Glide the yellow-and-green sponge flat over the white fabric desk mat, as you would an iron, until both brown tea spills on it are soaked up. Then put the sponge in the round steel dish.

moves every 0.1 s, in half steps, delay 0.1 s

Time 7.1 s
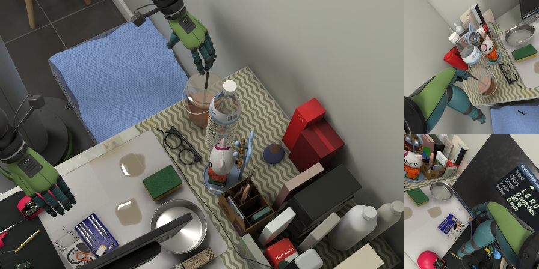C564 R431778350499600500577501436096t515488623i521606624m504606625r487607622l472604602e336764354 L506790449500600500423500564096t515512623i521394624m504394625r487393622l472396602e457785531

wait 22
L482498507t500498500i500501500r500502500l500501501
L462498511t500491502i500505501m500503500r500503500l500502501
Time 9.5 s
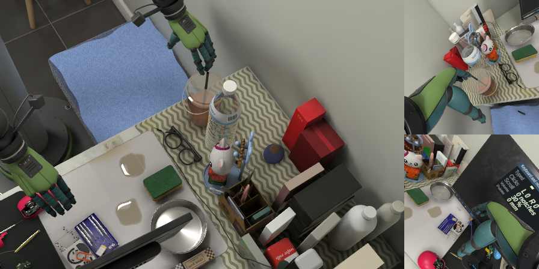C564 R431778350499600500577501436096t515488623i521606624m504606625r487607622l472604602e336764354 L506790449500600500423500564096t515512623i521394624m504394625r487393622l472396602e457785531

L440500497500504500500t500495501i500503501m500504500r500503500
L429506471500506500500t500499501i500502501m500502500r500502500
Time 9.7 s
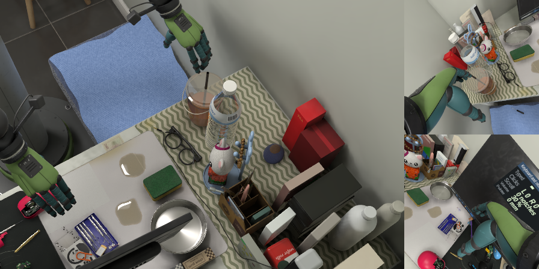C564 R431778350499600500577501436096t515488623i521606624m504606625r487607622l472604602e336765354 L500790450500600500424500564096t515507624i521398625m504395625r487396622l472397603e455787532

L434514445502508501500m500503500r500502500l500501501
L447518425502510501500t500499500i500503500m500503500r500503500l500499500
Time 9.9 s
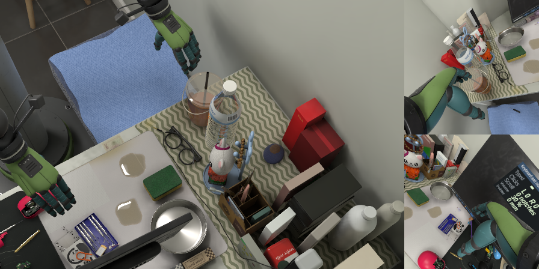C564 R431778350499600500577501436096t515488623i521606624m504606625r487607622l472604602e336764354 L492791445500600500425500566095t515507624i521398625m504397625r488397622l472398603e454789529

L465526411500510500500t500494501i500502500m500501500r500503500l500502501
L482532408500510500500t500485502i500506501m500502500r500504500l500504502
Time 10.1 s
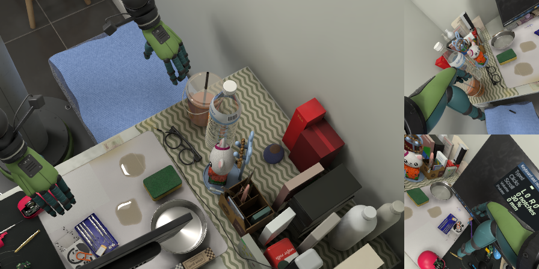C564 R431778350499600500577501436096t515488623i521606624m504606625r487607622l472604602e336764354 L487793436500600501428500569092t515507624i521400626m504399625r488398622l472397603e453790521

L497536408500510500500t500499500i500501500m500501500l500503501
L507538408500510500500t500492501i500505501m500504500r500503500l500501501
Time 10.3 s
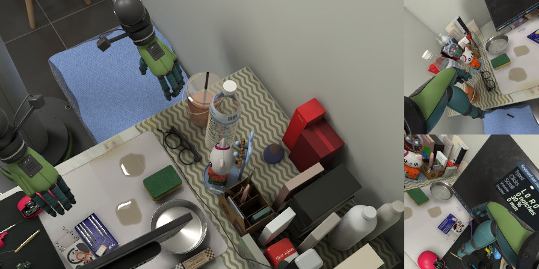C564 R431778350499600500577501436096t515488623i521606624m504606625r487607622l472604602e336764354 L486796429500600501430499571087t515502625i521401626m504399625r488400622l472401605e453790517

L512538408498510499500t500505499i500499499m500502500
L513538410498510499500t500496500i500502500m500502500
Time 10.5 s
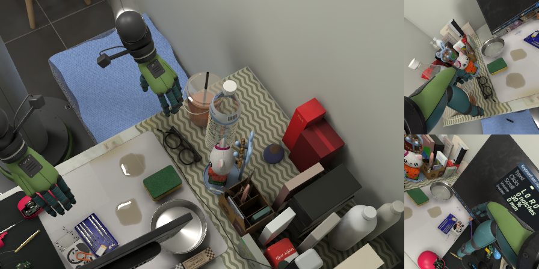C564 R431778350499600500577501436096t515488623i521606624m504606625r487607622l472604602e336764354 L487801416500600501433499575081t515498626i521404626m504401625r488402622l472403606e453790506

L514540408498510499500t500482500i500509501m500506500
L513540410498510499500t500501500i500501500m500501500
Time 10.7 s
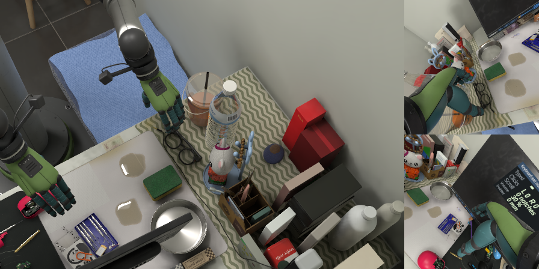C564 R431778350499600500577501436096t515488623i521606624m504606625r487607622l472604602e336764354 L488804408500600501436499577082t515499625i521404626m504402625r488403622l472403606e453789502

L514540412498510499500t500508499i500498499m500501500
L513542417498510499500m500498500
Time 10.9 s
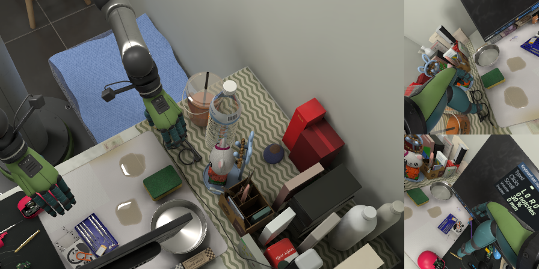C564 R431778350499600500577501436096t515488623i521606624m504606625r487607622l472604602e336764354 L490809398500600501439499579066t515489626i521409627m504405625r488403622l472403606e452787494

L511546428498508499500
L509548444498506499500
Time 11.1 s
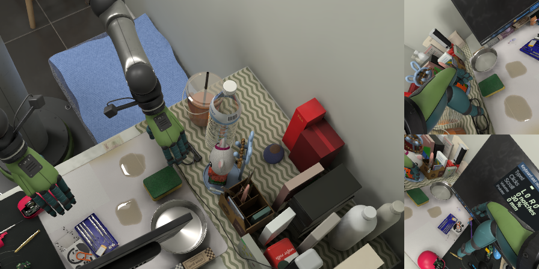C564 R431778350499600500577501436096t515488623i521606624m504606625r487607622l472604602e336764354 L492815387500600501443499582082t515501625i521404625m504404625r488403622l472403606e451783483

L507548465
L503542482
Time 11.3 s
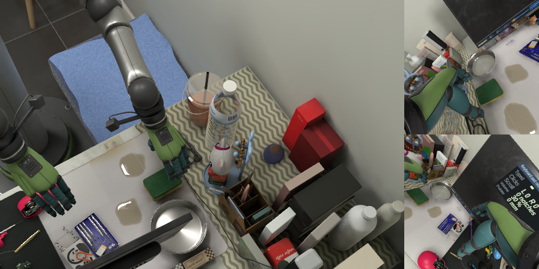C564 R431778350499600500577501436096t515488623i521606624m504606625r487607622l472604602e336764354 L492818383500600501444499583084t515502625i521404625m504404625r488403622l472403606e450782481

L502526494
L501510498
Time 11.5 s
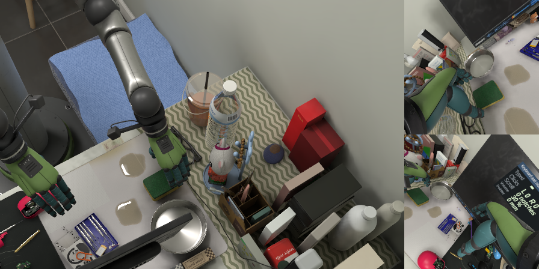C564 R431778350499600500577501436096t515488623i521606624m504606625r487607622l472604602e336764354 L493823380500600501444499583084t515503625i521404625m504404625r488403622l472403606e449782479

hold
L502500501500502500500
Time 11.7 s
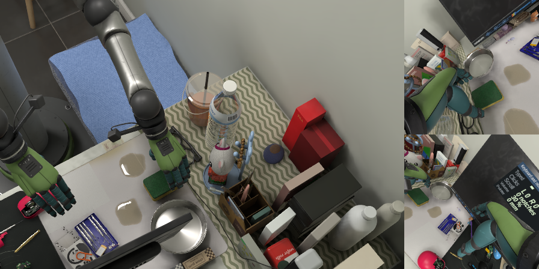C564 R431778350499600500577501436096t515488623i521606624m504606625r487607622l472604602e336764354 L493824380500600501444500583084t515503625i521404625m504404625r488403622l472403606e448782478

hold
hold
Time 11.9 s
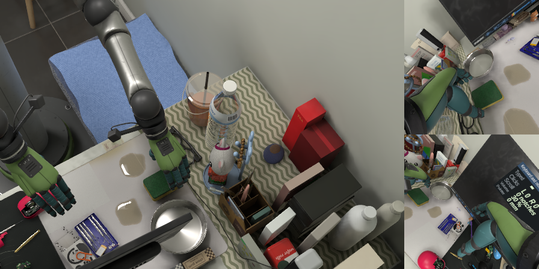C564 R431778350499600500577501436096t515488623i521606624m504606625r487607622l472604602e336765354 L493824380500600501445500583084t515503625i521404625m504404625r488403622l472403606e449782479

L499522502
L496546502500502500500
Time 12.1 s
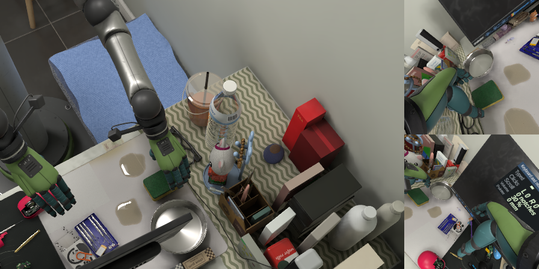C564 R431778350499600500577501436096t515488623i521606624m504606625r487607622l472604602e336765354 L493824380500600501445500583084t515503625i521404625m504404625r488403622l472403606e449782479

L496558502500504500500
L497556500
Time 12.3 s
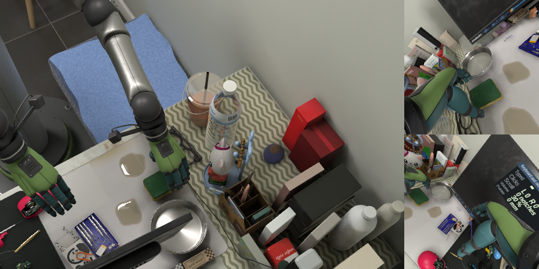C564 R431778350499600500577501436096t515488623i521606624m504606625r487607622l472604602e336765354 L492831380500600501446500584084t515503625i521404625m504404625r488403622l472403606e447784479

L499548502
L500534500
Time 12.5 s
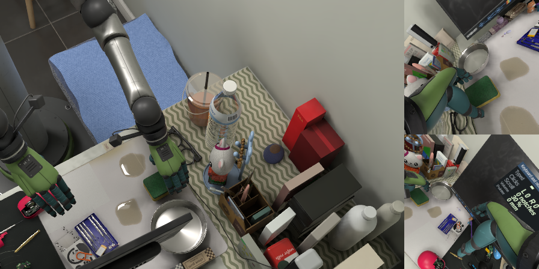C564 R431778350499600500577501436096t515488623i521606624m504606625r487607622l472604602e336765354 L492835380500600501446500584084t515503625i521404625m504404625r488403622l472403606e446784478

L500518500
hold
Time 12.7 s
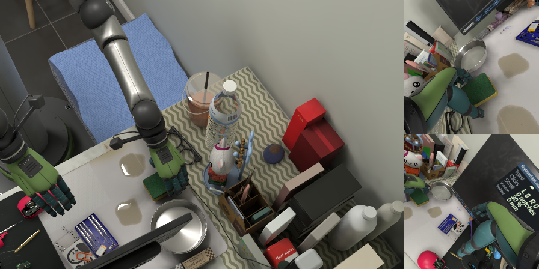C564 R431778350499600500577501436096t515488623i521606624m504606625r487607622l472604602e336764354 L492839380500600501446500584084t515503625i521404625m504404625r488403622l472403606e445784478

hold
Lt500499500i500503500m500503500r500503500
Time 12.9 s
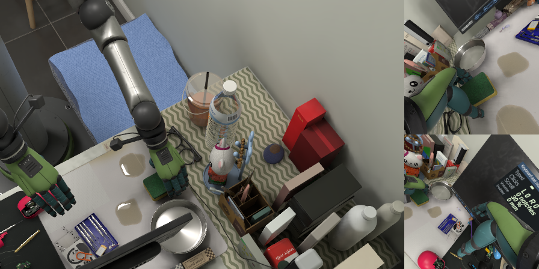C564 R431778350499600500577501436096t515488623i521606624m504606625r487607622l472604602e336764354 L492840380500600501446500584084t515503625i521404625m504404625r488403622l472403606e445785478

Lt500493500i500509500m500508500r500509500l500504502
Lt500489500i500513500m500512500r500512500l500508503
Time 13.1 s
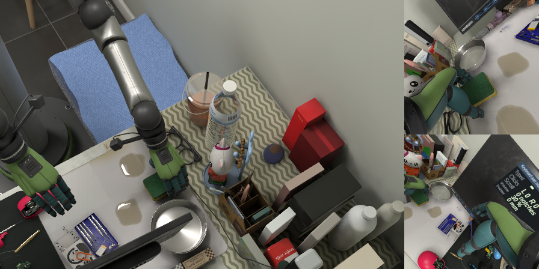C564 R431778350499600500577501436096t515488623i521606624m504606625r487607622l472604602e336764354 L492840380500600501446500584083t515503625i521404625m504404625r488403622l472403606e445785478

Lt500490500i500512500m500512500r500512500l500508503
Lt500491499i500511500m500512500r500511500l500510502
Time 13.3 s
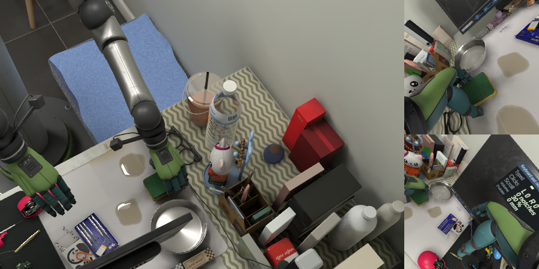C564 R431778350499600500577501436096t515488623i521606624m504606625r487607622l472604602e336764354 L492840380500600501446500584066t515495625i521414625m504413625r488413622l472408608e445785478

Lt500491500i500505500m500505500r500505500
Lt500491500i500505500m500505500r500505500l500505500
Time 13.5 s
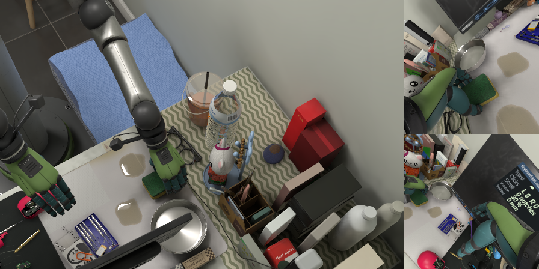C564 R431778350499600500577501436096t515488623i521606624m504606625r487607622l472604602e336765354 L492840380500600501446500584058t515492624i521419625m504419625r488419622l472414609e445785478

Lt500487499i500508499m500504499r500506500l500507500
Lt501473495i500516498m500509498l500508500
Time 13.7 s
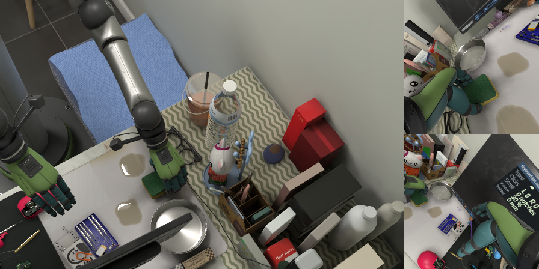C564 R431778350499600500577501436096t515488623i521606624m504606625r487607622l472604602e336765354 L492840380500600501446500584054t515489625i521420625m504420625r488420622l472417609e445785478

Lt503460489i499523495m500513497r500506500l500508500
Lt503465490m500513498r500507500l500507500
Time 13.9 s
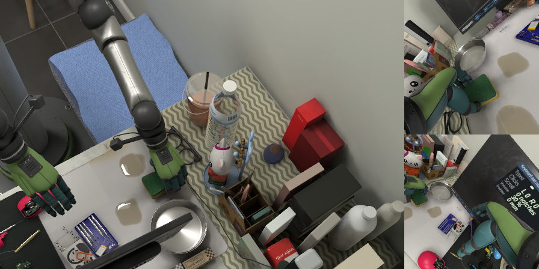C564 R431778350499600500577501436096t515488623i521606624m504606625r487607622l472604602e336765354 L492840380500600501446500584040t516480624i521426625m504424625r488423622l472423609e445785478

Lt501478494i500515497m500511499r500510500l500508500
Lt500492498i500510499r500511500l500508500
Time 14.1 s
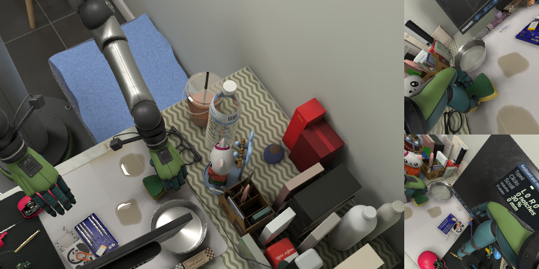C564 R431778350499600500577501436096t515488623i521606624m504606625r487607622l472604602e336765354 L492840380500600501446500584022t517468622i520431624m504429624r488426622l472427609e445785478

Lt499498500i501508500m500505500r500509500l500507500
Lt499498500i500507499m500505500r500508499l500506500
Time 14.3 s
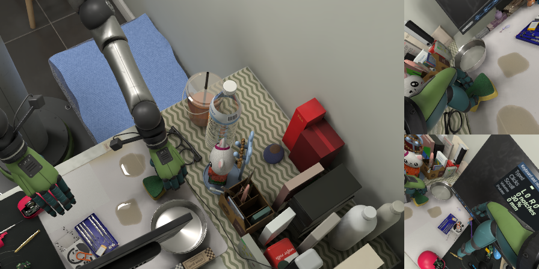C564 R431778350499600500577501436096t515488623i521606624m504606625r487607622l472604602e336765354 L492840380501600500446500584024t517471623i521432625m504432624r487432622l472432609e445785478

Lt499498500i500506499m500504500
Lt499497500i500505499m500503500r500506499
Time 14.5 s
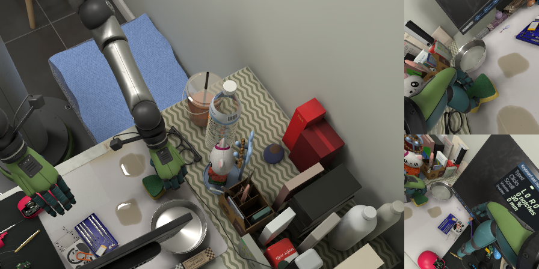C564 R431778350499600500577501436096t515488623i521606624m504606625r487607622l472604602e336765354 L492840380501600500446500584028t517475624i521432625m504432625r487434622l472435609e445785478

Lt499496500l500502500
Lt499496499i500504499
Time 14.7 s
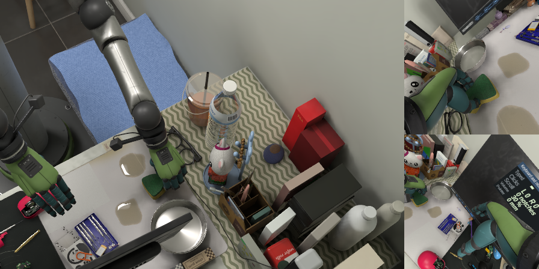C564 R431778350499600500577501436096t515488623i521606624m504606625r487607622l472604602e336765354 L492840380501600500446500584031t516478625i521432625m504433625r487436622l472437609e445785478

Lt499495499
L496502502500498500500i500504500
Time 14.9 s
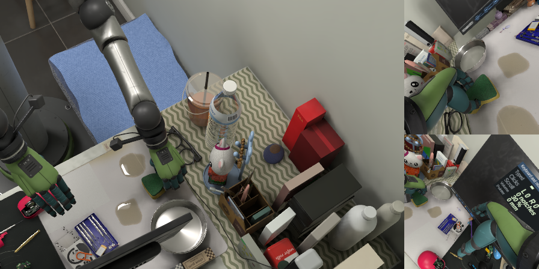C564 R431778350499600500577501436096t515488623i521606624m504606625r487607622l472604602e336764354 L492840380501600500446500584034t516481625i521432626m504433625r487437622l472438609e445785478

L486504512500490500500t499494499
L476504522500482500500
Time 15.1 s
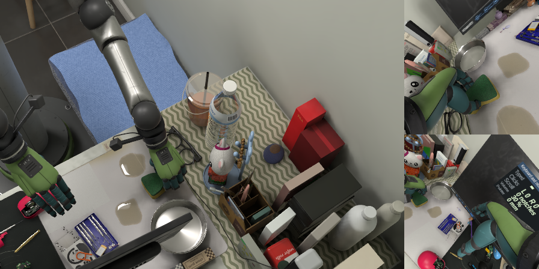C564 R431778350499600500577501436096t515488623i521606624m504606625r487607622l472604602e336764354 L492840380501600500446500584035t516482625i521432626m504433626r487437622l472438609e445785478

L468504529502476501500
L464502531500474503500i500504499
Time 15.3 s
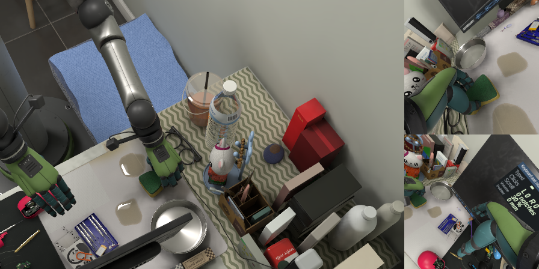C564 R431778350499600500577501436096t515488623i521606624m504606625r487607622l472604602e336765354 L490840383501600500441500580035t516483625i521431626m504433626r487437622l472438609e443788481

L462502534500472500500
L462504534500474500500
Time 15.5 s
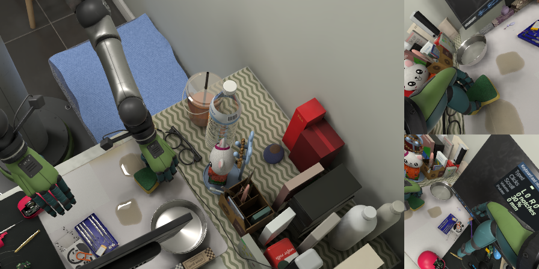C564 R431778350499600500577501436096t515488623i521606624m504606625r487607622l472604602e336765354 L486840386500600500433500574036t516483625i521431626m504433626r487437622l472438609e441792484

L463504532502476501500t499493499
L463504532502476501500
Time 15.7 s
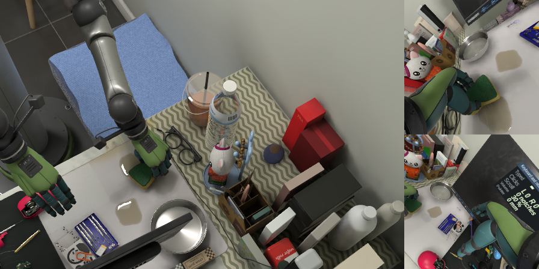C564 R431778350499600500577501436096t515488623i521606624m504606625r487607622l472604602e336765354 L482840389501600500426501567036t516483625i521431626m504433626r487437622l472438609e437795487

L461504528502478501500
L459502524502478501500
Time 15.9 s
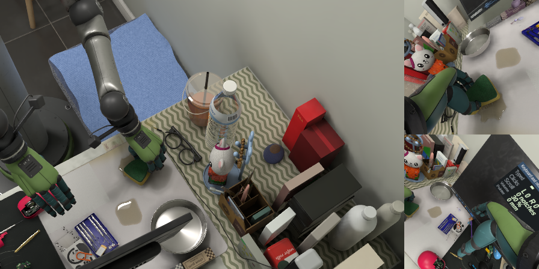C564 R431778350499600500577501436096t515488623i521606624m504606625r487607622l472604602e336765354 L478840393500600500420500560036t516483625i521431626m504433626r487437622l472438609e434798489

L458502516502476501500
L457504507500474500500
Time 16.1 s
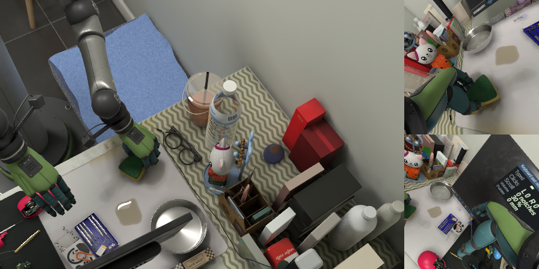C564 R431778350499600500577501436096t515488623i521606624m504606625r487607622l472604602e336765354 L474840395500600500416500554036t516483625i521431626m504433626r487437622l472438609e431801491

L456504495500474500500
L455502483502472501500
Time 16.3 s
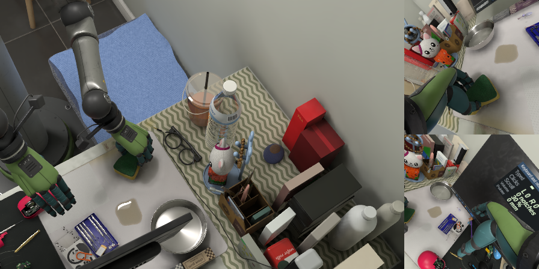C564 R431778350499600500577501436096t515488623i521606624m504606625r487607622l472604602e336765354 L468840396501600500410501543036t516483625i521431626m504433626r487437622l472438609e425802489

L461502475502472501500r501502499
L473502469500474500500
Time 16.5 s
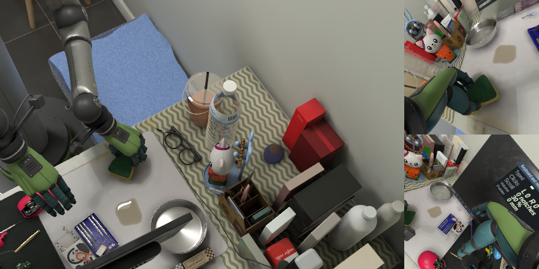C564 R431778350499600500577501436096t515488623i521606624m504606625r487607622l472604602e336764354 L464840394500600500406500533036t515483625i521431626m504433626r487437622l472438609e421802484

L491502466500480500500
L509502462500484500500r500501499
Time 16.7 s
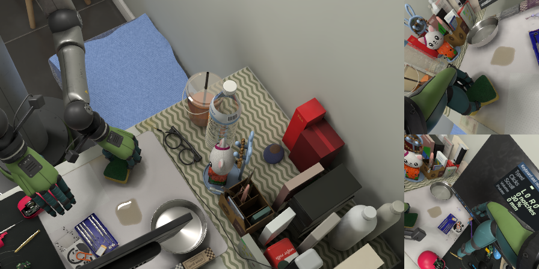C564 R431778350499600500577501436096t515488623i521606624m504606625r487607622l472604602e336764354 L462840392500600501403500526037t515484625i521431626m504433626r487436622l472438609e420801482

L523502460500488500500
L533500457500492500500
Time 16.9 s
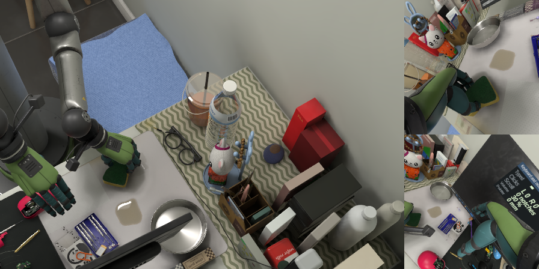C564 R431778350499600500577501436096t515488623i521606624m504606625r487607622l472604602e336764354 L463840388500600501402500520037t514485625i521432626m504433626r488436622l472438609e419799476

L537500458498494499500r500501500
L539500459498494499500
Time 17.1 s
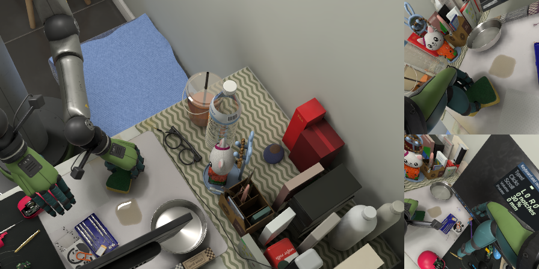C564 R431778350499600500577501436096t515488623i521606624m504606625r487607622l472604602e336764354 L466840384500600501401500517038t514485625i521433626m504433626r487435622l472438609e421795471

L535500461500494500500r500501500
L527500461
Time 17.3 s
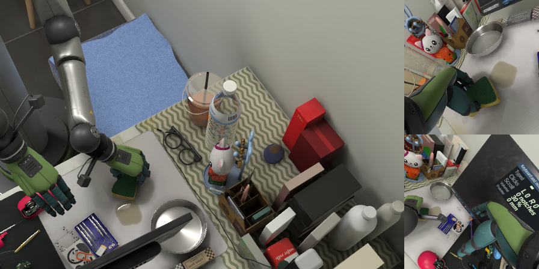C564 R431778350499600500577501436096t515488623i521606624m504606625r487607622l472604602e336764354 L471840379500600501401500515038t514486625i521433626m504433626r487435622l472438609e423790465

L521502463498498499500
L516500462498498499500
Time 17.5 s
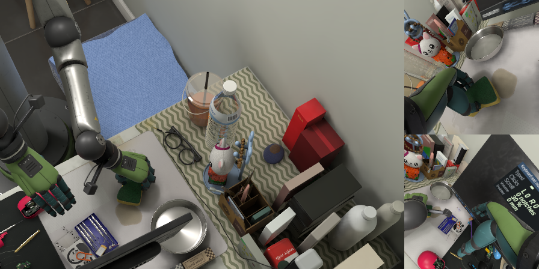C564 R431778350499600500577501436096t515488623i521606624m504606625r487607622l472604602e336764354 L474840374500600501401499513038t514486625i521433626m504433626r487434622l472438609e425782457

L511500463498500499500
L505500471e510450467
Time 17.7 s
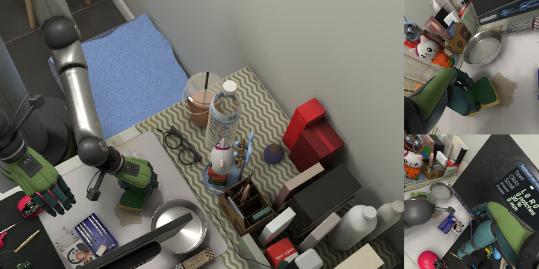C564 R431778350499600500577501436096t515488623i521606624m504606625r487607622l472604602e336764354 L476840371500600501401500513038t514486625i521433626m504433626r487434622l472438609e425778455

L501500486
L502502487500508500500
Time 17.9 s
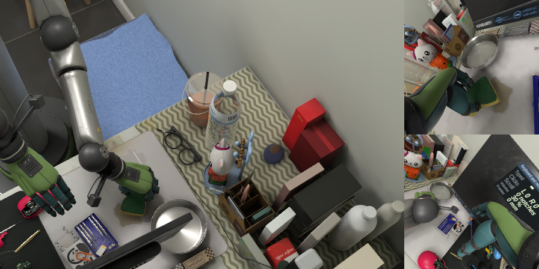C564 R431778350499600500577501436096t515488623i521606624m504606625r487607622l472604602e336764354 L476840367500600500401500513038t514485625i521433626m504433626r487434622l472438609e426772451

L494502475500520500500
L483500467500528500500e503486492
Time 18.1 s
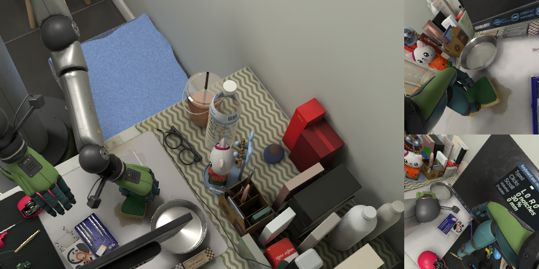C564 R431778350499600500577501436096t515488623i521606624m504606625r487607622l472604602e336764354 L477840366500600501401500515038t514486625i521433626m504433626r487434622l472438609e426770449

L478502473500524500500
L488502486500512500500
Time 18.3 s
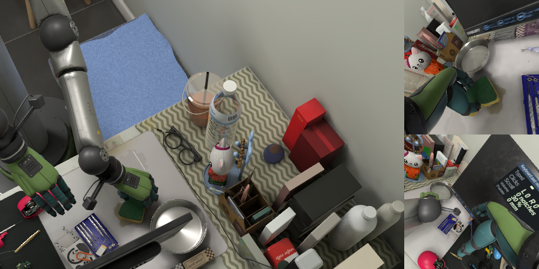C564 R431778350499600500577501436096t515488623i521606624m504606625r487607622l472604602e336764354 L475840363500600501403500526038t514485625i521432626m504433626r487434622l472438609e426768448

L482502484499512502500
L485502486e504500501
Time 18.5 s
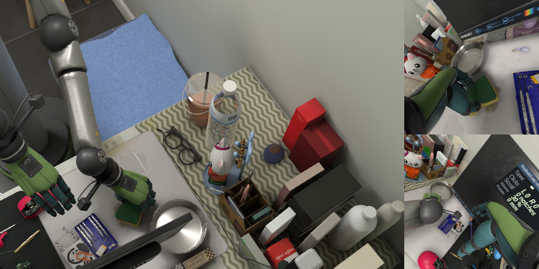C564 R431778350499600500577501436096t515488623i521606624m504606625r487607622l472604602e336765354 L473840361500600501405500532038t514485625i521432626m504433626r487434622l472438609e426768447

L486502489498510499500
L482502494500520500500
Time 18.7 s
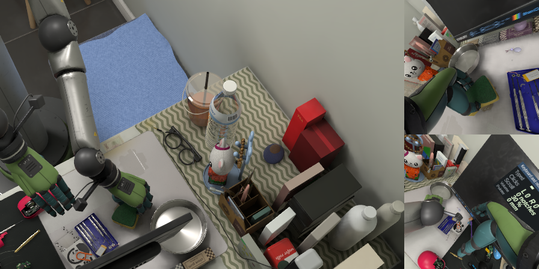C564 R431778350499600500577501436096t515488623i521606624m504606625r487607622l472604602e336765354 L471840359500600500406500535037t514485625i521432626m504433626r487434622l472438609e426767447

L476502502500528500500
L483504522500532500500e538562566
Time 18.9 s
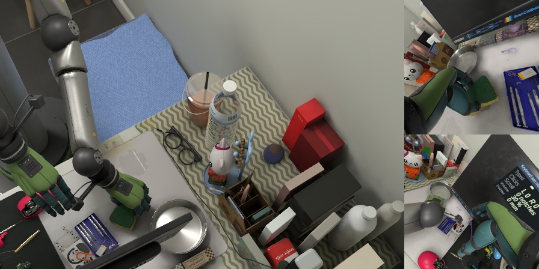C564 R431778350499600500577501436096t515488623i521606624m504606625r487607622l472604602e336765354 L469840358500600500410500544037t515485625i521432626m504433626r487434622l472438609e428773452

L489504534499530502500
L494504528502518501500
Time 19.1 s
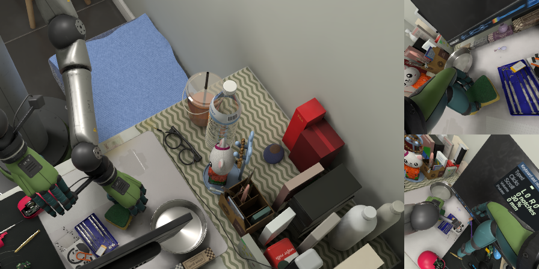C564 R431778350499600500577501436096t515488623i521606624m504606625r487607622l472604602e336765354 L467840360501600500415500552037t515484625i521432626m504433626r487434622l472438609e431776456

L498504513502506501500
hold
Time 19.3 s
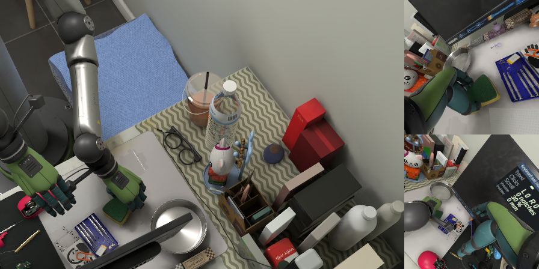C564 R431778350499600500577501436096t515488623i521606624m504606625r487607622l472604602e336765354 L466840363500600500419500559037t516484625i521432626m504433626r487434622l472438609e434781462

hold
L505502504500498500500
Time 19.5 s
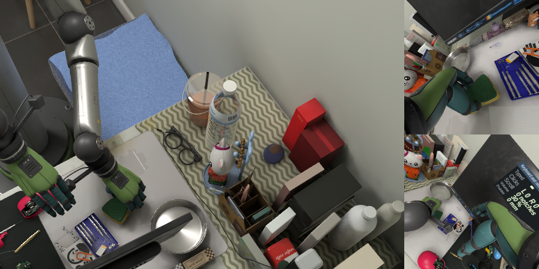C564 R431778350499600500577501436096t515488623i521606624m504606625r487607622l472604602e336765354 L466840363500600500419500559037t516484625i521431626m504433626r487434622l472438609e434781462

L515502506500488500500
L528504509500478497500
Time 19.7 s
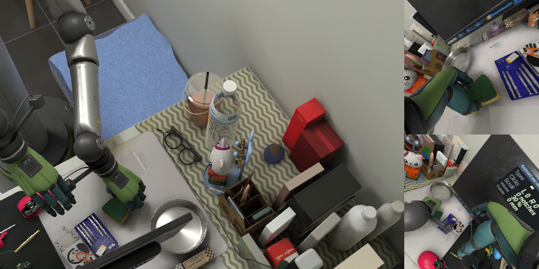C564 R431778350499600500577501436096t515488623i521606624m504606625r487607622l472604602e336765354 L466840363500600500418500558037t516484625i521431626m504433626r487434622l472438609e434781462

L537502508500472497500
L540502507500470497500
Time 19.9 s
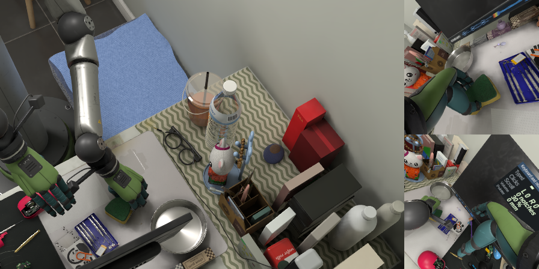C564 R431778350499600500577501436096t515488623i521606624m504606625r487607622l472604602e336765354 L469840364501600500414501550037t517484625i521432626m504433626r487434622l472438609e433779460

L536502502500472497500
L528500496498478496500
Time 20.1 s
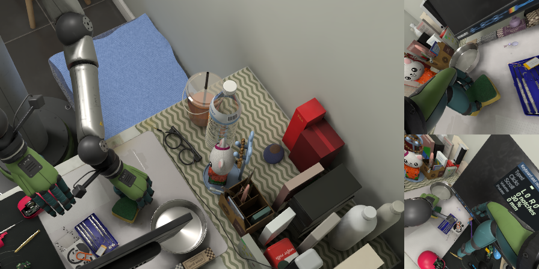C564 R431778350499600500577501436096t515488623i521606624m504606625r487607622l472604602e336765354 L474840365501600499408501540038t517485625i521432626m504433626r487435622l472438609e432776457

L519502492500482497500
L508502489500488497500
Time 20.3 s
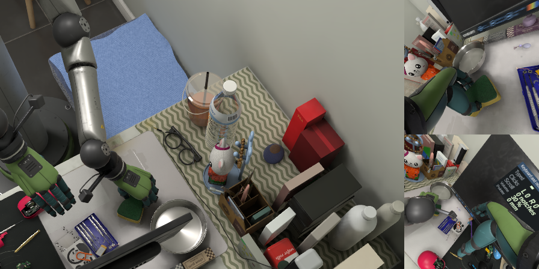C564 R431778350499600500577501436096t515488623i521606624m504606625r487607622l472604602e336764354 L476840364502600499406502534038t516485625i521432626m504433626r487435622l472438609e432774455

L498500486
L494500488501502498500
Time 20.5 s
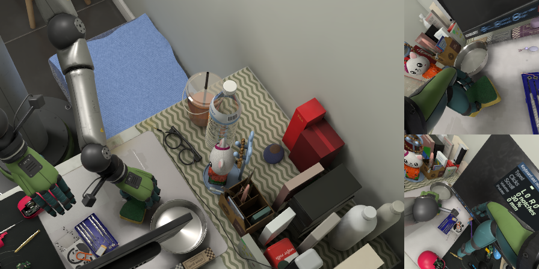C564 R431778350499600500577501436096t515488623i521606624m504606625r487607622l472604602e336764354 L477840363503600499405503530038t515485625i521432626m504433626r487434622l472438609e429770451

L490500487500508500500
L483502490500512500500
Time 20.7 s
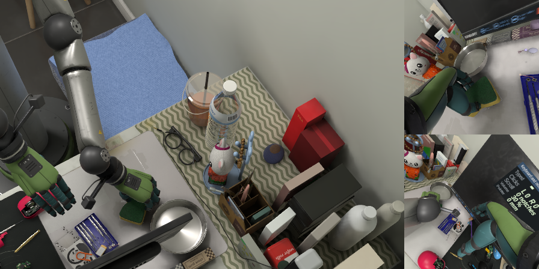C564 R431778350499600500577501436096t515488623i521606624m504606625r487607622l472604602e336764354 L477840362503600500405503530038t514485625i521432626m504433626r487434622l472438609e428767448

L481502498500518500500
L477504508499526502500
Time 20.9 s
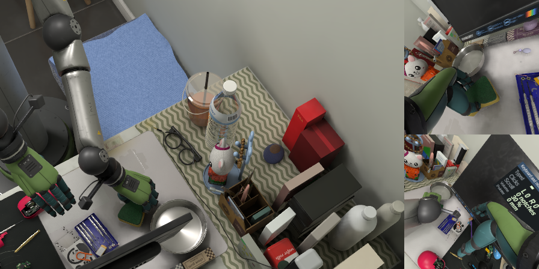C564 R431778350499600500577501436096t515488623i521606624m504606625r487607622l472604602e336764354 L475840361503600500406503534038t514485625i521432626m504433626r487434622l472438609e428768449

L478504519500530503500
L482504524500528503500
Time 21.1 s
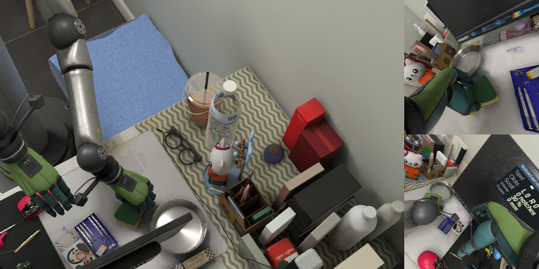C564 R431778350499600500577501436096t515488623i521606624m504606625r487607622l472604602e336765354 L472840362503600499411503545037t515484625i521431626m504433626r487434622l472438609e432777457

L488504519500518503500
hold
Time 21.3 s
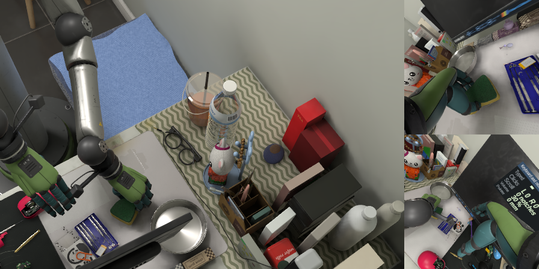C564 R431778350499600500577501436096t515488623i521606624m504606625r487607622l472604602e336765354 L471840363502600499415502552037t515484625i521431626m504433626r487434622l472438609e433780460

hold
hold
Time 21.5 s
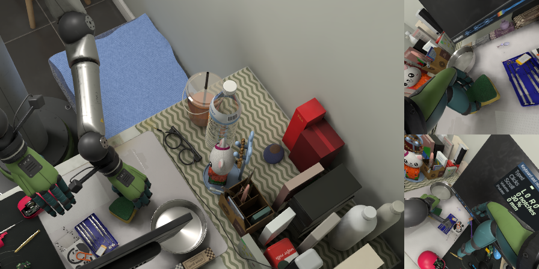C564 R431778350499600500577501436096t515488623i521606624m504606625r487607622l472604602e336765354 L470840364502600499416502554037t516484625i521431626m504433626r487434622l472438609e434781462

L502484504500502497500e516500512
L505462504498506493500e534496521
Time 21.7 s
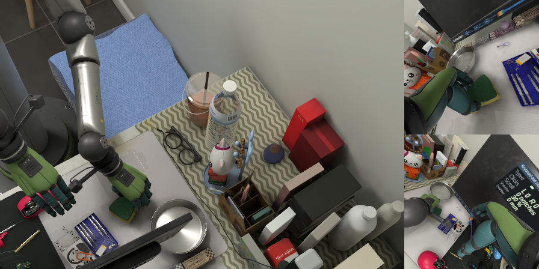C564 R431778350499600500577501436096t515488623i521606624m504606625r487607622l472604602e336765354 L470840364502600499416502554037t516484625i521431626m504433626r487434622l472438609e435781463

L510440500493510490500e549488527
L518432496490512487500e550486530
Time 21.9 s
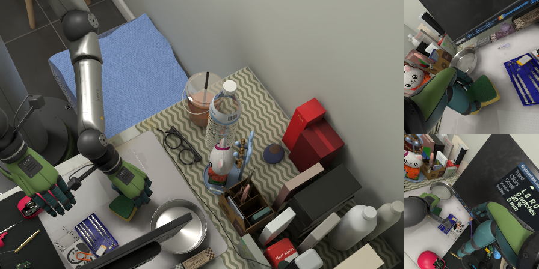C564 R431778350499600500577501436096t515488623i521606624m504606625r487607622l472604602e336765354 L471835365505600497418506557037t516484625i521432626m504433626r487434622l472438609e440780466

L529446495488514486500
L540464490486516485500
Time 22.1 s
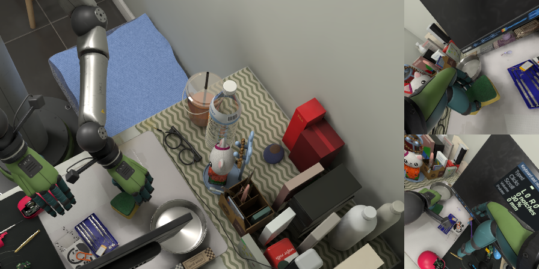C564 R431778350499600500577501436096t515488623i521606624m504606625r487607622l472604602e336765354 L473829364509599494420511559037t516484625i521432626m504433626r487434622l472438609e443779468

L547480488485516484500
L551492486483516482500
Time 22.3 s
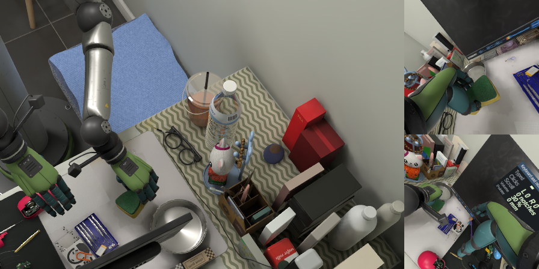C564 R431778350499600500577501436096t515488623i521606624m504606625r487607622l472604602e336765354 L479824363516598487426521564037t516484625i521432626m504433626r487434622l472438609e447778471

L554500485483516482500
L554500485482516484500
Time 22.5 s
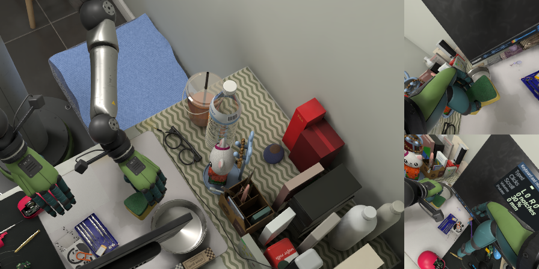C564 R431778350499600500577501436096t515488623i521606624m504606625r487607622l472604602e336765354 L483824361520596482430527566037t516484625i521432626m504433626r487434622l472438609e447778472

L550500487482514484500
L546502489485512486500
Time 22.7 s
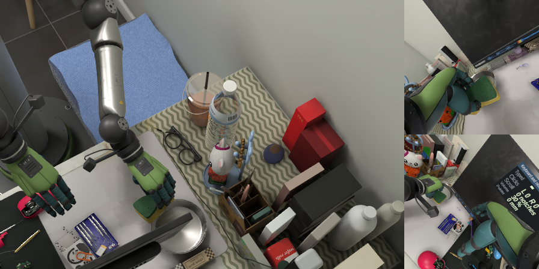C564 R431778350499600500577501436096t515488623i521606624m504606625r487607622l472604602e336765354 L491823359526593472438538569037t516484625i521432626m504433626r487434622l472438609e449778473

L537502491487510490500
L528500493489508492500
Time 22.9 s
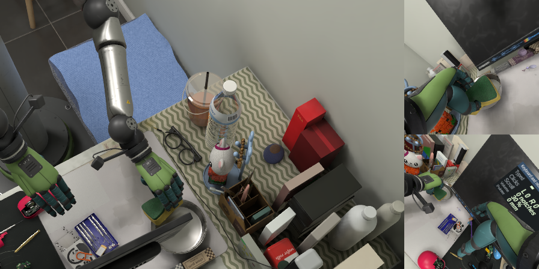C564 R431778350499600500577501436096t515488623i521606624m504606625r487607622l472604602e336765354 L494824358528590468442543569037t516484625i521432626m504433626r487434622l472438609e449777473

L514502495
L504502498
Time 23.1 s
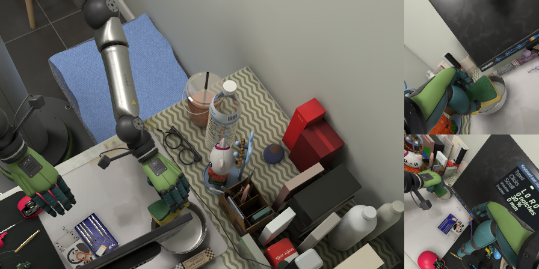C564 R431778350499600500577501436096t515488623i521606624m504606625r487607622l472604602e336765354 L498824357530588463446547569037t516484625i521432626m504433626r487434622l472438609e449777473

hold
hold
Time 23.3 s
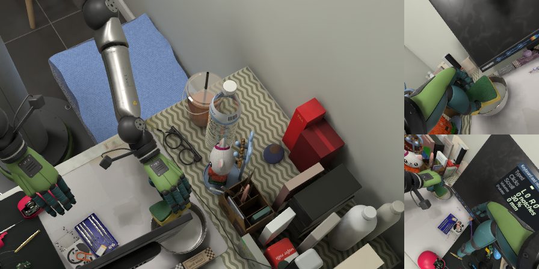C564 R431778350499600500577501436096t515488623i521606624m504606625r487607622l472604602e336765354 L498824357530588463446548569037t516484625i521432626m504433626r487434622l472438609e449777473

L507506488496502499500
L514516475492504497500
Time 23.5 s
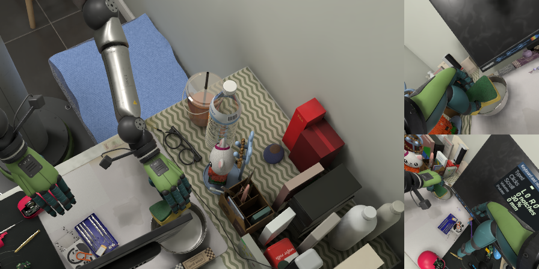C564 R431778350499600500577501436096t515488623i521606624m504606625r487607622l472604602e336765354 L498824356530587462446549569037t516484625i521432626m504433626r487434622l472438609e448777471

L512524474494504495500e473480452
L508528479496502495500e470476450
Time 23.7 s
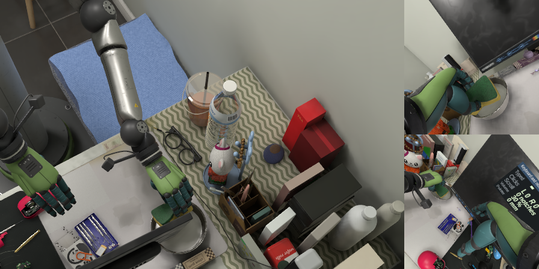C564 R431778350499600500577501436096t515488623i521606624m504606625r487607622l472604602e336765354 L500825354531586460448551568037t516484625i521432626m504433626r487434622l472438609e447776469

L507524488
L501522496500502500500
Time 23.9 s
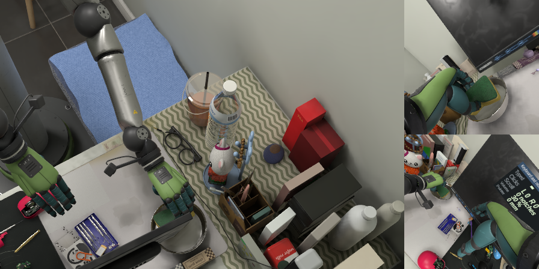C564 R431778350499600500577501436096t515488623i521606624m504606625r487607622l472604602e336765354 L501828351532585458449553568037t516484625i521432626m504433626r487434622l472438609e444773463

L498514499
hold
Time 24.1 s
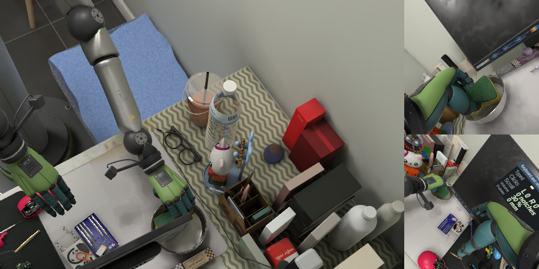C564 R431778350499600500577501436096t515488623i521606624m504606625r487607622l472604602e336764354 L501831351531585457450553569037t516484625i521432626m504433626r487434622l472438609e440771458

L500500500
hold
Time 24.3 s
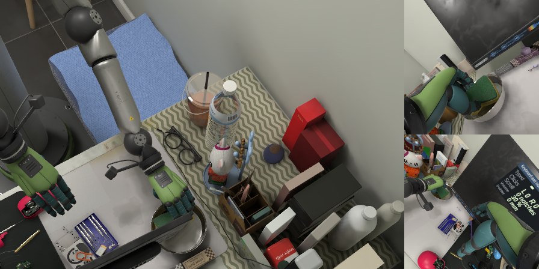C564 R431778350499600500577501436096t515488623i521606624m504606625r487607622l472604602e336765354 L501831351531585457450553569037t516484625i521432626m504433626r487434622l472438609e440771458

hold
hold
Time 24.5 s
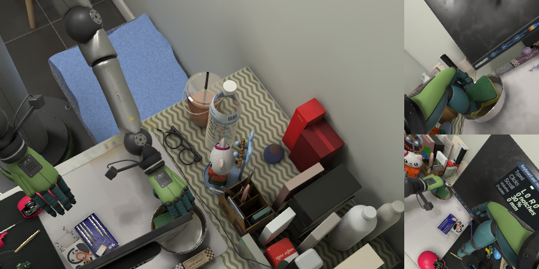C564 R431778350499600500577501436096t515488623i521606624m504606625r487607622l472604602e336765354 L501831351532585457450553569037t516484625i521432626m504433626r487434622l472438609e440771458

Lt499495500i500501500m500499500r500499500l500497500
Lt499503501i500491501m500489501r500488501l500489501
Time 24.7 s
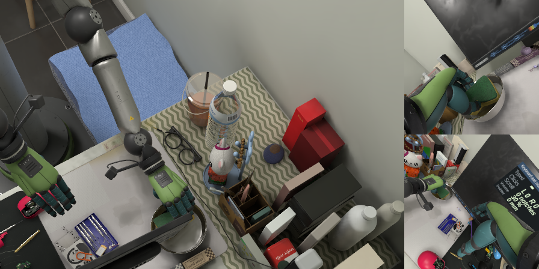C564 R431778350499600500577501436096t515488623i521606624m504606625r487607622l472604602e336765354 L501831351532585457450553569037t516484625i521432626m504433626r487434622l472438609e440771458

Lt499512500i500480500m500479500r500481501l498475500
Lt500513499i500478499r501477499l498474499
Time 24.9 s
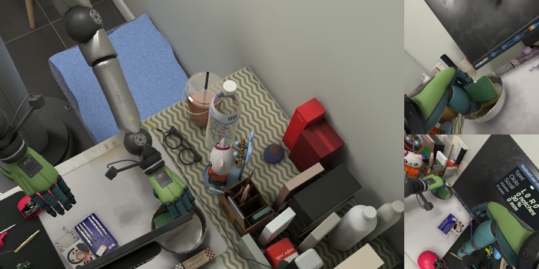C564 R431778350499600500577501436096t515488623i521606624m504606625r487607622l472604602e336765354 L501831351532585457450553569043t515487625i521429627m504429626r487431623l472435610e440771458

Lt500512499i500481498m501482498r501481498l500482498
Lt500507499i500492499m500491499l503493498
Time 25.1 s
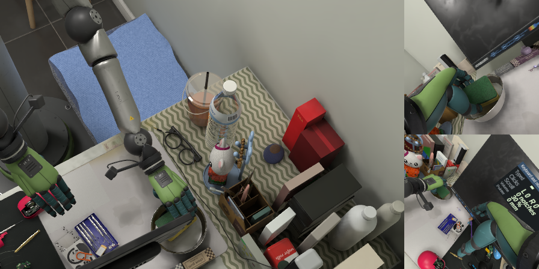C564 R431778350499600500577501436096t515488623i521606624m504606625r487607622l472604602e336765354 L501831351532585457450553569065t515494625i521414627m504415626r487416623l470416610e440771458

Lt500502500r500496499l502495498
hold
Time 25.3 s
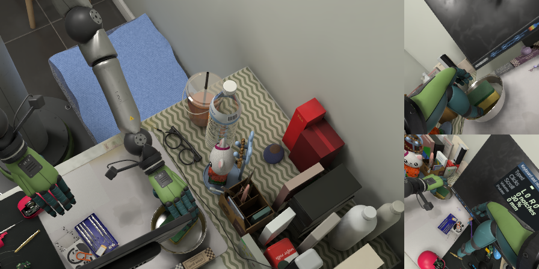C564 R431778350499600500577501436096t515488623i521606624m504606625r487607622l472604602e336765354 L501831351532585457450553569078t515499625i521405625m504407625r488406622l471409609e440771458

L503486500i500501500m500501500l500497499
L504464498
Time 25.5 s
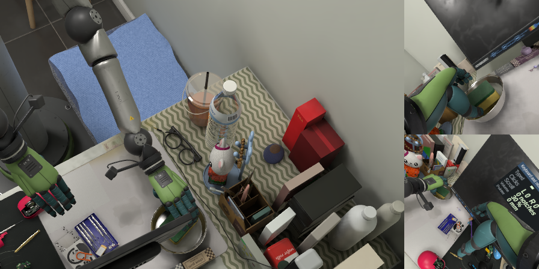C564 R431778350499600500577501436096t515488623i521606624m504606625r487607622l472604602e336765354 L501831351532585457450553569078t515499625i521406626m504406625r488406621l472406607e440771458

L500448503m501500500e551502546
L490432510500500500500e563498560
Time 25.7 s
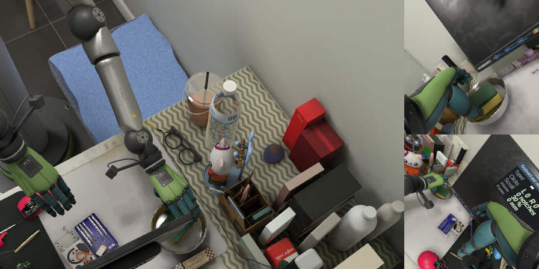C564 R431778350499600500577501436096t515488623i521606624m504606625r487607622l472604602e336765354 L502826351532585458450553568078t515500625i521406626m504407625r488406621l472405607e446772464

L479430524t500501500i500499500m500498500r500499500l500499499e561500569
L464436541e554508578
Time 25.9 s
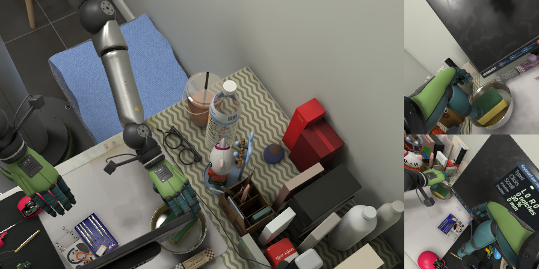C564 R431778350499600500577501436096t515488623i521606624m504606625r487607622l472604602e336765354 L500819352532585458450553568079t515500625i521406626m505406625r488406621l472405607e453772472

L456448552t500502500i500498500r500498500l500498499e545514579
L456458552m500499500e532512567
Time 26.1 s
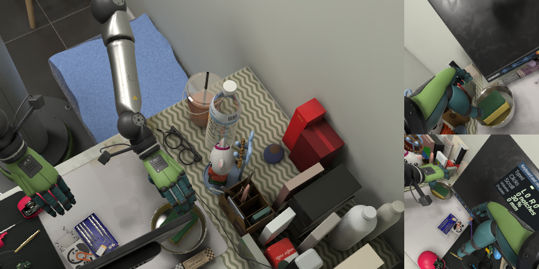C564 R431778350499600500577501436096t515488623i521606624m504606625r487607622l472604602e336765354 L495812358532585458450553569080t515501625i521406626m504405625r488405621l473407608e458773481

L462464544t500502500i500498500m500499500r500498500l499496498e523506555
L469470537
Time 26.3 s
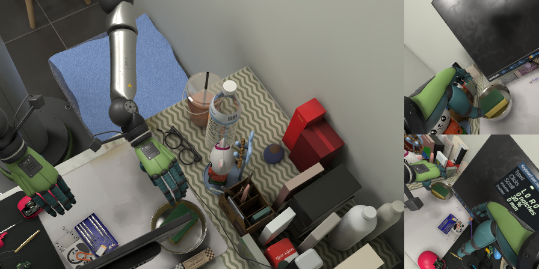C564 R431778350499600501577501436096t515488623i521606624m504606625r487607622l472604602e336765354 L491808363532585458450553569082t515502625i521405626m504405625r488404621l473406607e460774487

L478476526m500499500
L490486513
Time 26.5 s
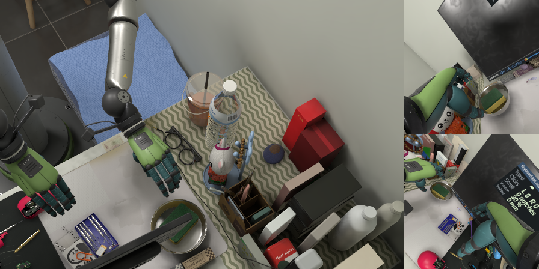C564 R431778350499600500577501436096t515488623i521606624m504606625r487607622l472604602e336765354 L488805366532585458450553569084t515503625i521404626m504404625r488403621l473406607e461774489

hold
hold
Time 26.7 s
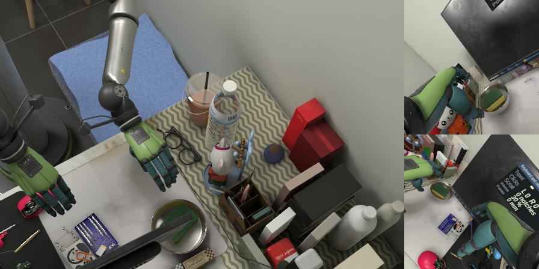C564 R431778350499600500577501436096t515488623i521606624m504606625r487607622l472604602e336765354 L487804368532585458450553569084t515503625i521403626m504404625r488403621l473406607e462775491

hold
hold
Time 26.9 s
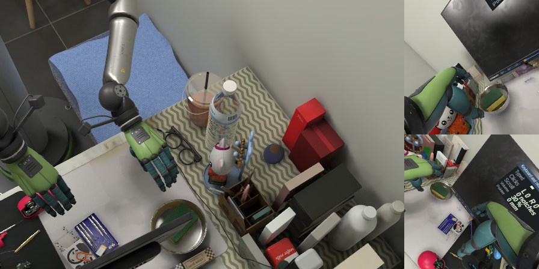C564 R431778350499600500577501436096t515488623i521606624m504606625r487607622l472604602e336765354 L487804368532585458450553569085t515503625i521403626m504404625r488403621l473406607e462775491

hold
hold
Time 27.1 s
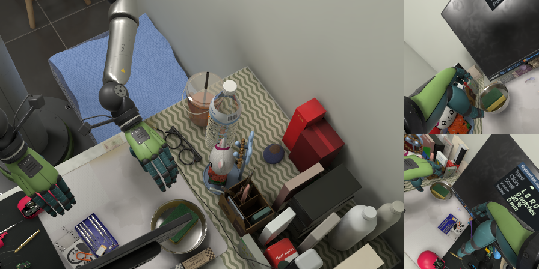C564 R431778350499600500577501436096t515488623i521606624m504606625r487607622l472604602e336765354 L487804368531585458450553569085t515503625i521403626m504404625r488403621l473406607e462775491

hold
hold
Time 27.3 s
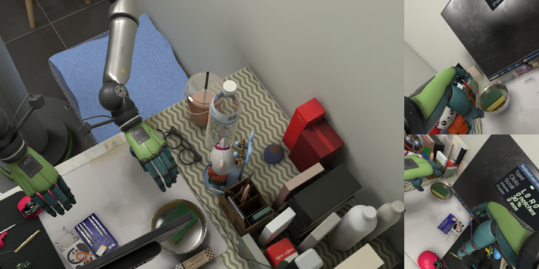C564 R431778350499600500577501436096t515488623i521606624m504606625r487607622l472604602e336765354 L487804368531585458450553569085t515503625i521403626m504404625r488403621l473406607e462775491

hold
hold
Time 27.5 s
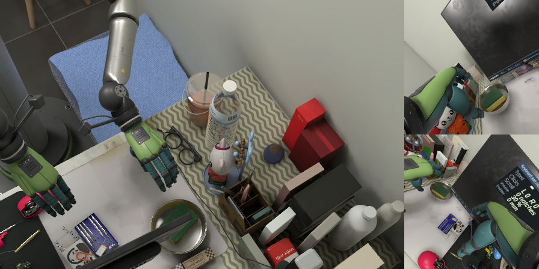C564 R431778350499600500577501436096t515488623i521606624m504606625r487607622l472604602e336765354 L487804368531585458450553569085t515503625i521403626m504404625r488403621l473406607e462775491

hold
hold
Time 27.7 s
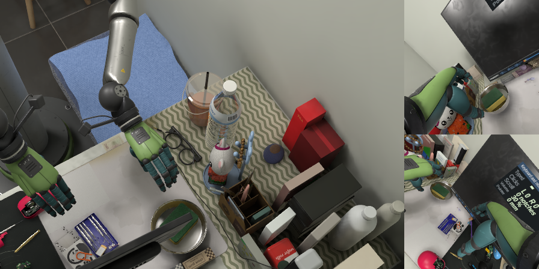C564 R431778350499600500577501436096t515488623i521606624m504606625r487607622l472604602e336765354 L487804368532585458450553569085t515503625i521403626m504404625r488403621l473406607e462775491

hold
hold
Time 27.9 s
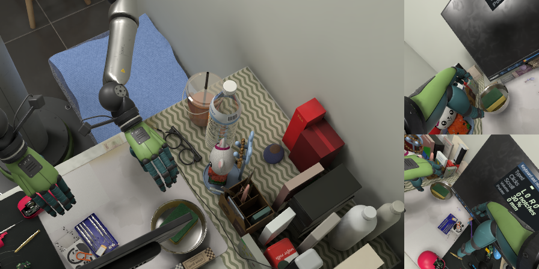C564 R431778350499600500577501436096t515488623i521606624m504606625r487607622l472604602e336765354 L487804368531585458450553569085t515503625i521403626m504404625r488403621l473406607e462775491

hold
hold
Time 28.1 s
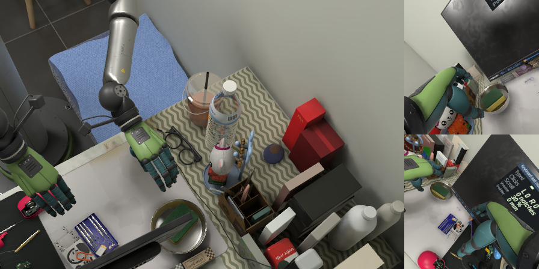C564 R431778350499600500577501436096t515488623i521606624m504606625r487607622l472604602e336765354 L487804368531585458450553569085t515503625i521403626m504404625r488403621l473406607e462775491

hold
hold
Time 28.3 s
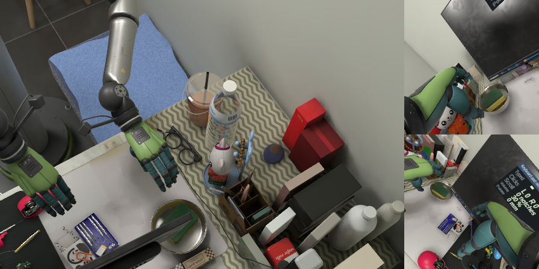C564 R431778350499600500577501436096t515488623i521606624m504606625r487607622l472604602e336765354 L487804368531585458450553569085t515503625i521403626m504404625r488403621l473406607e462775491

done
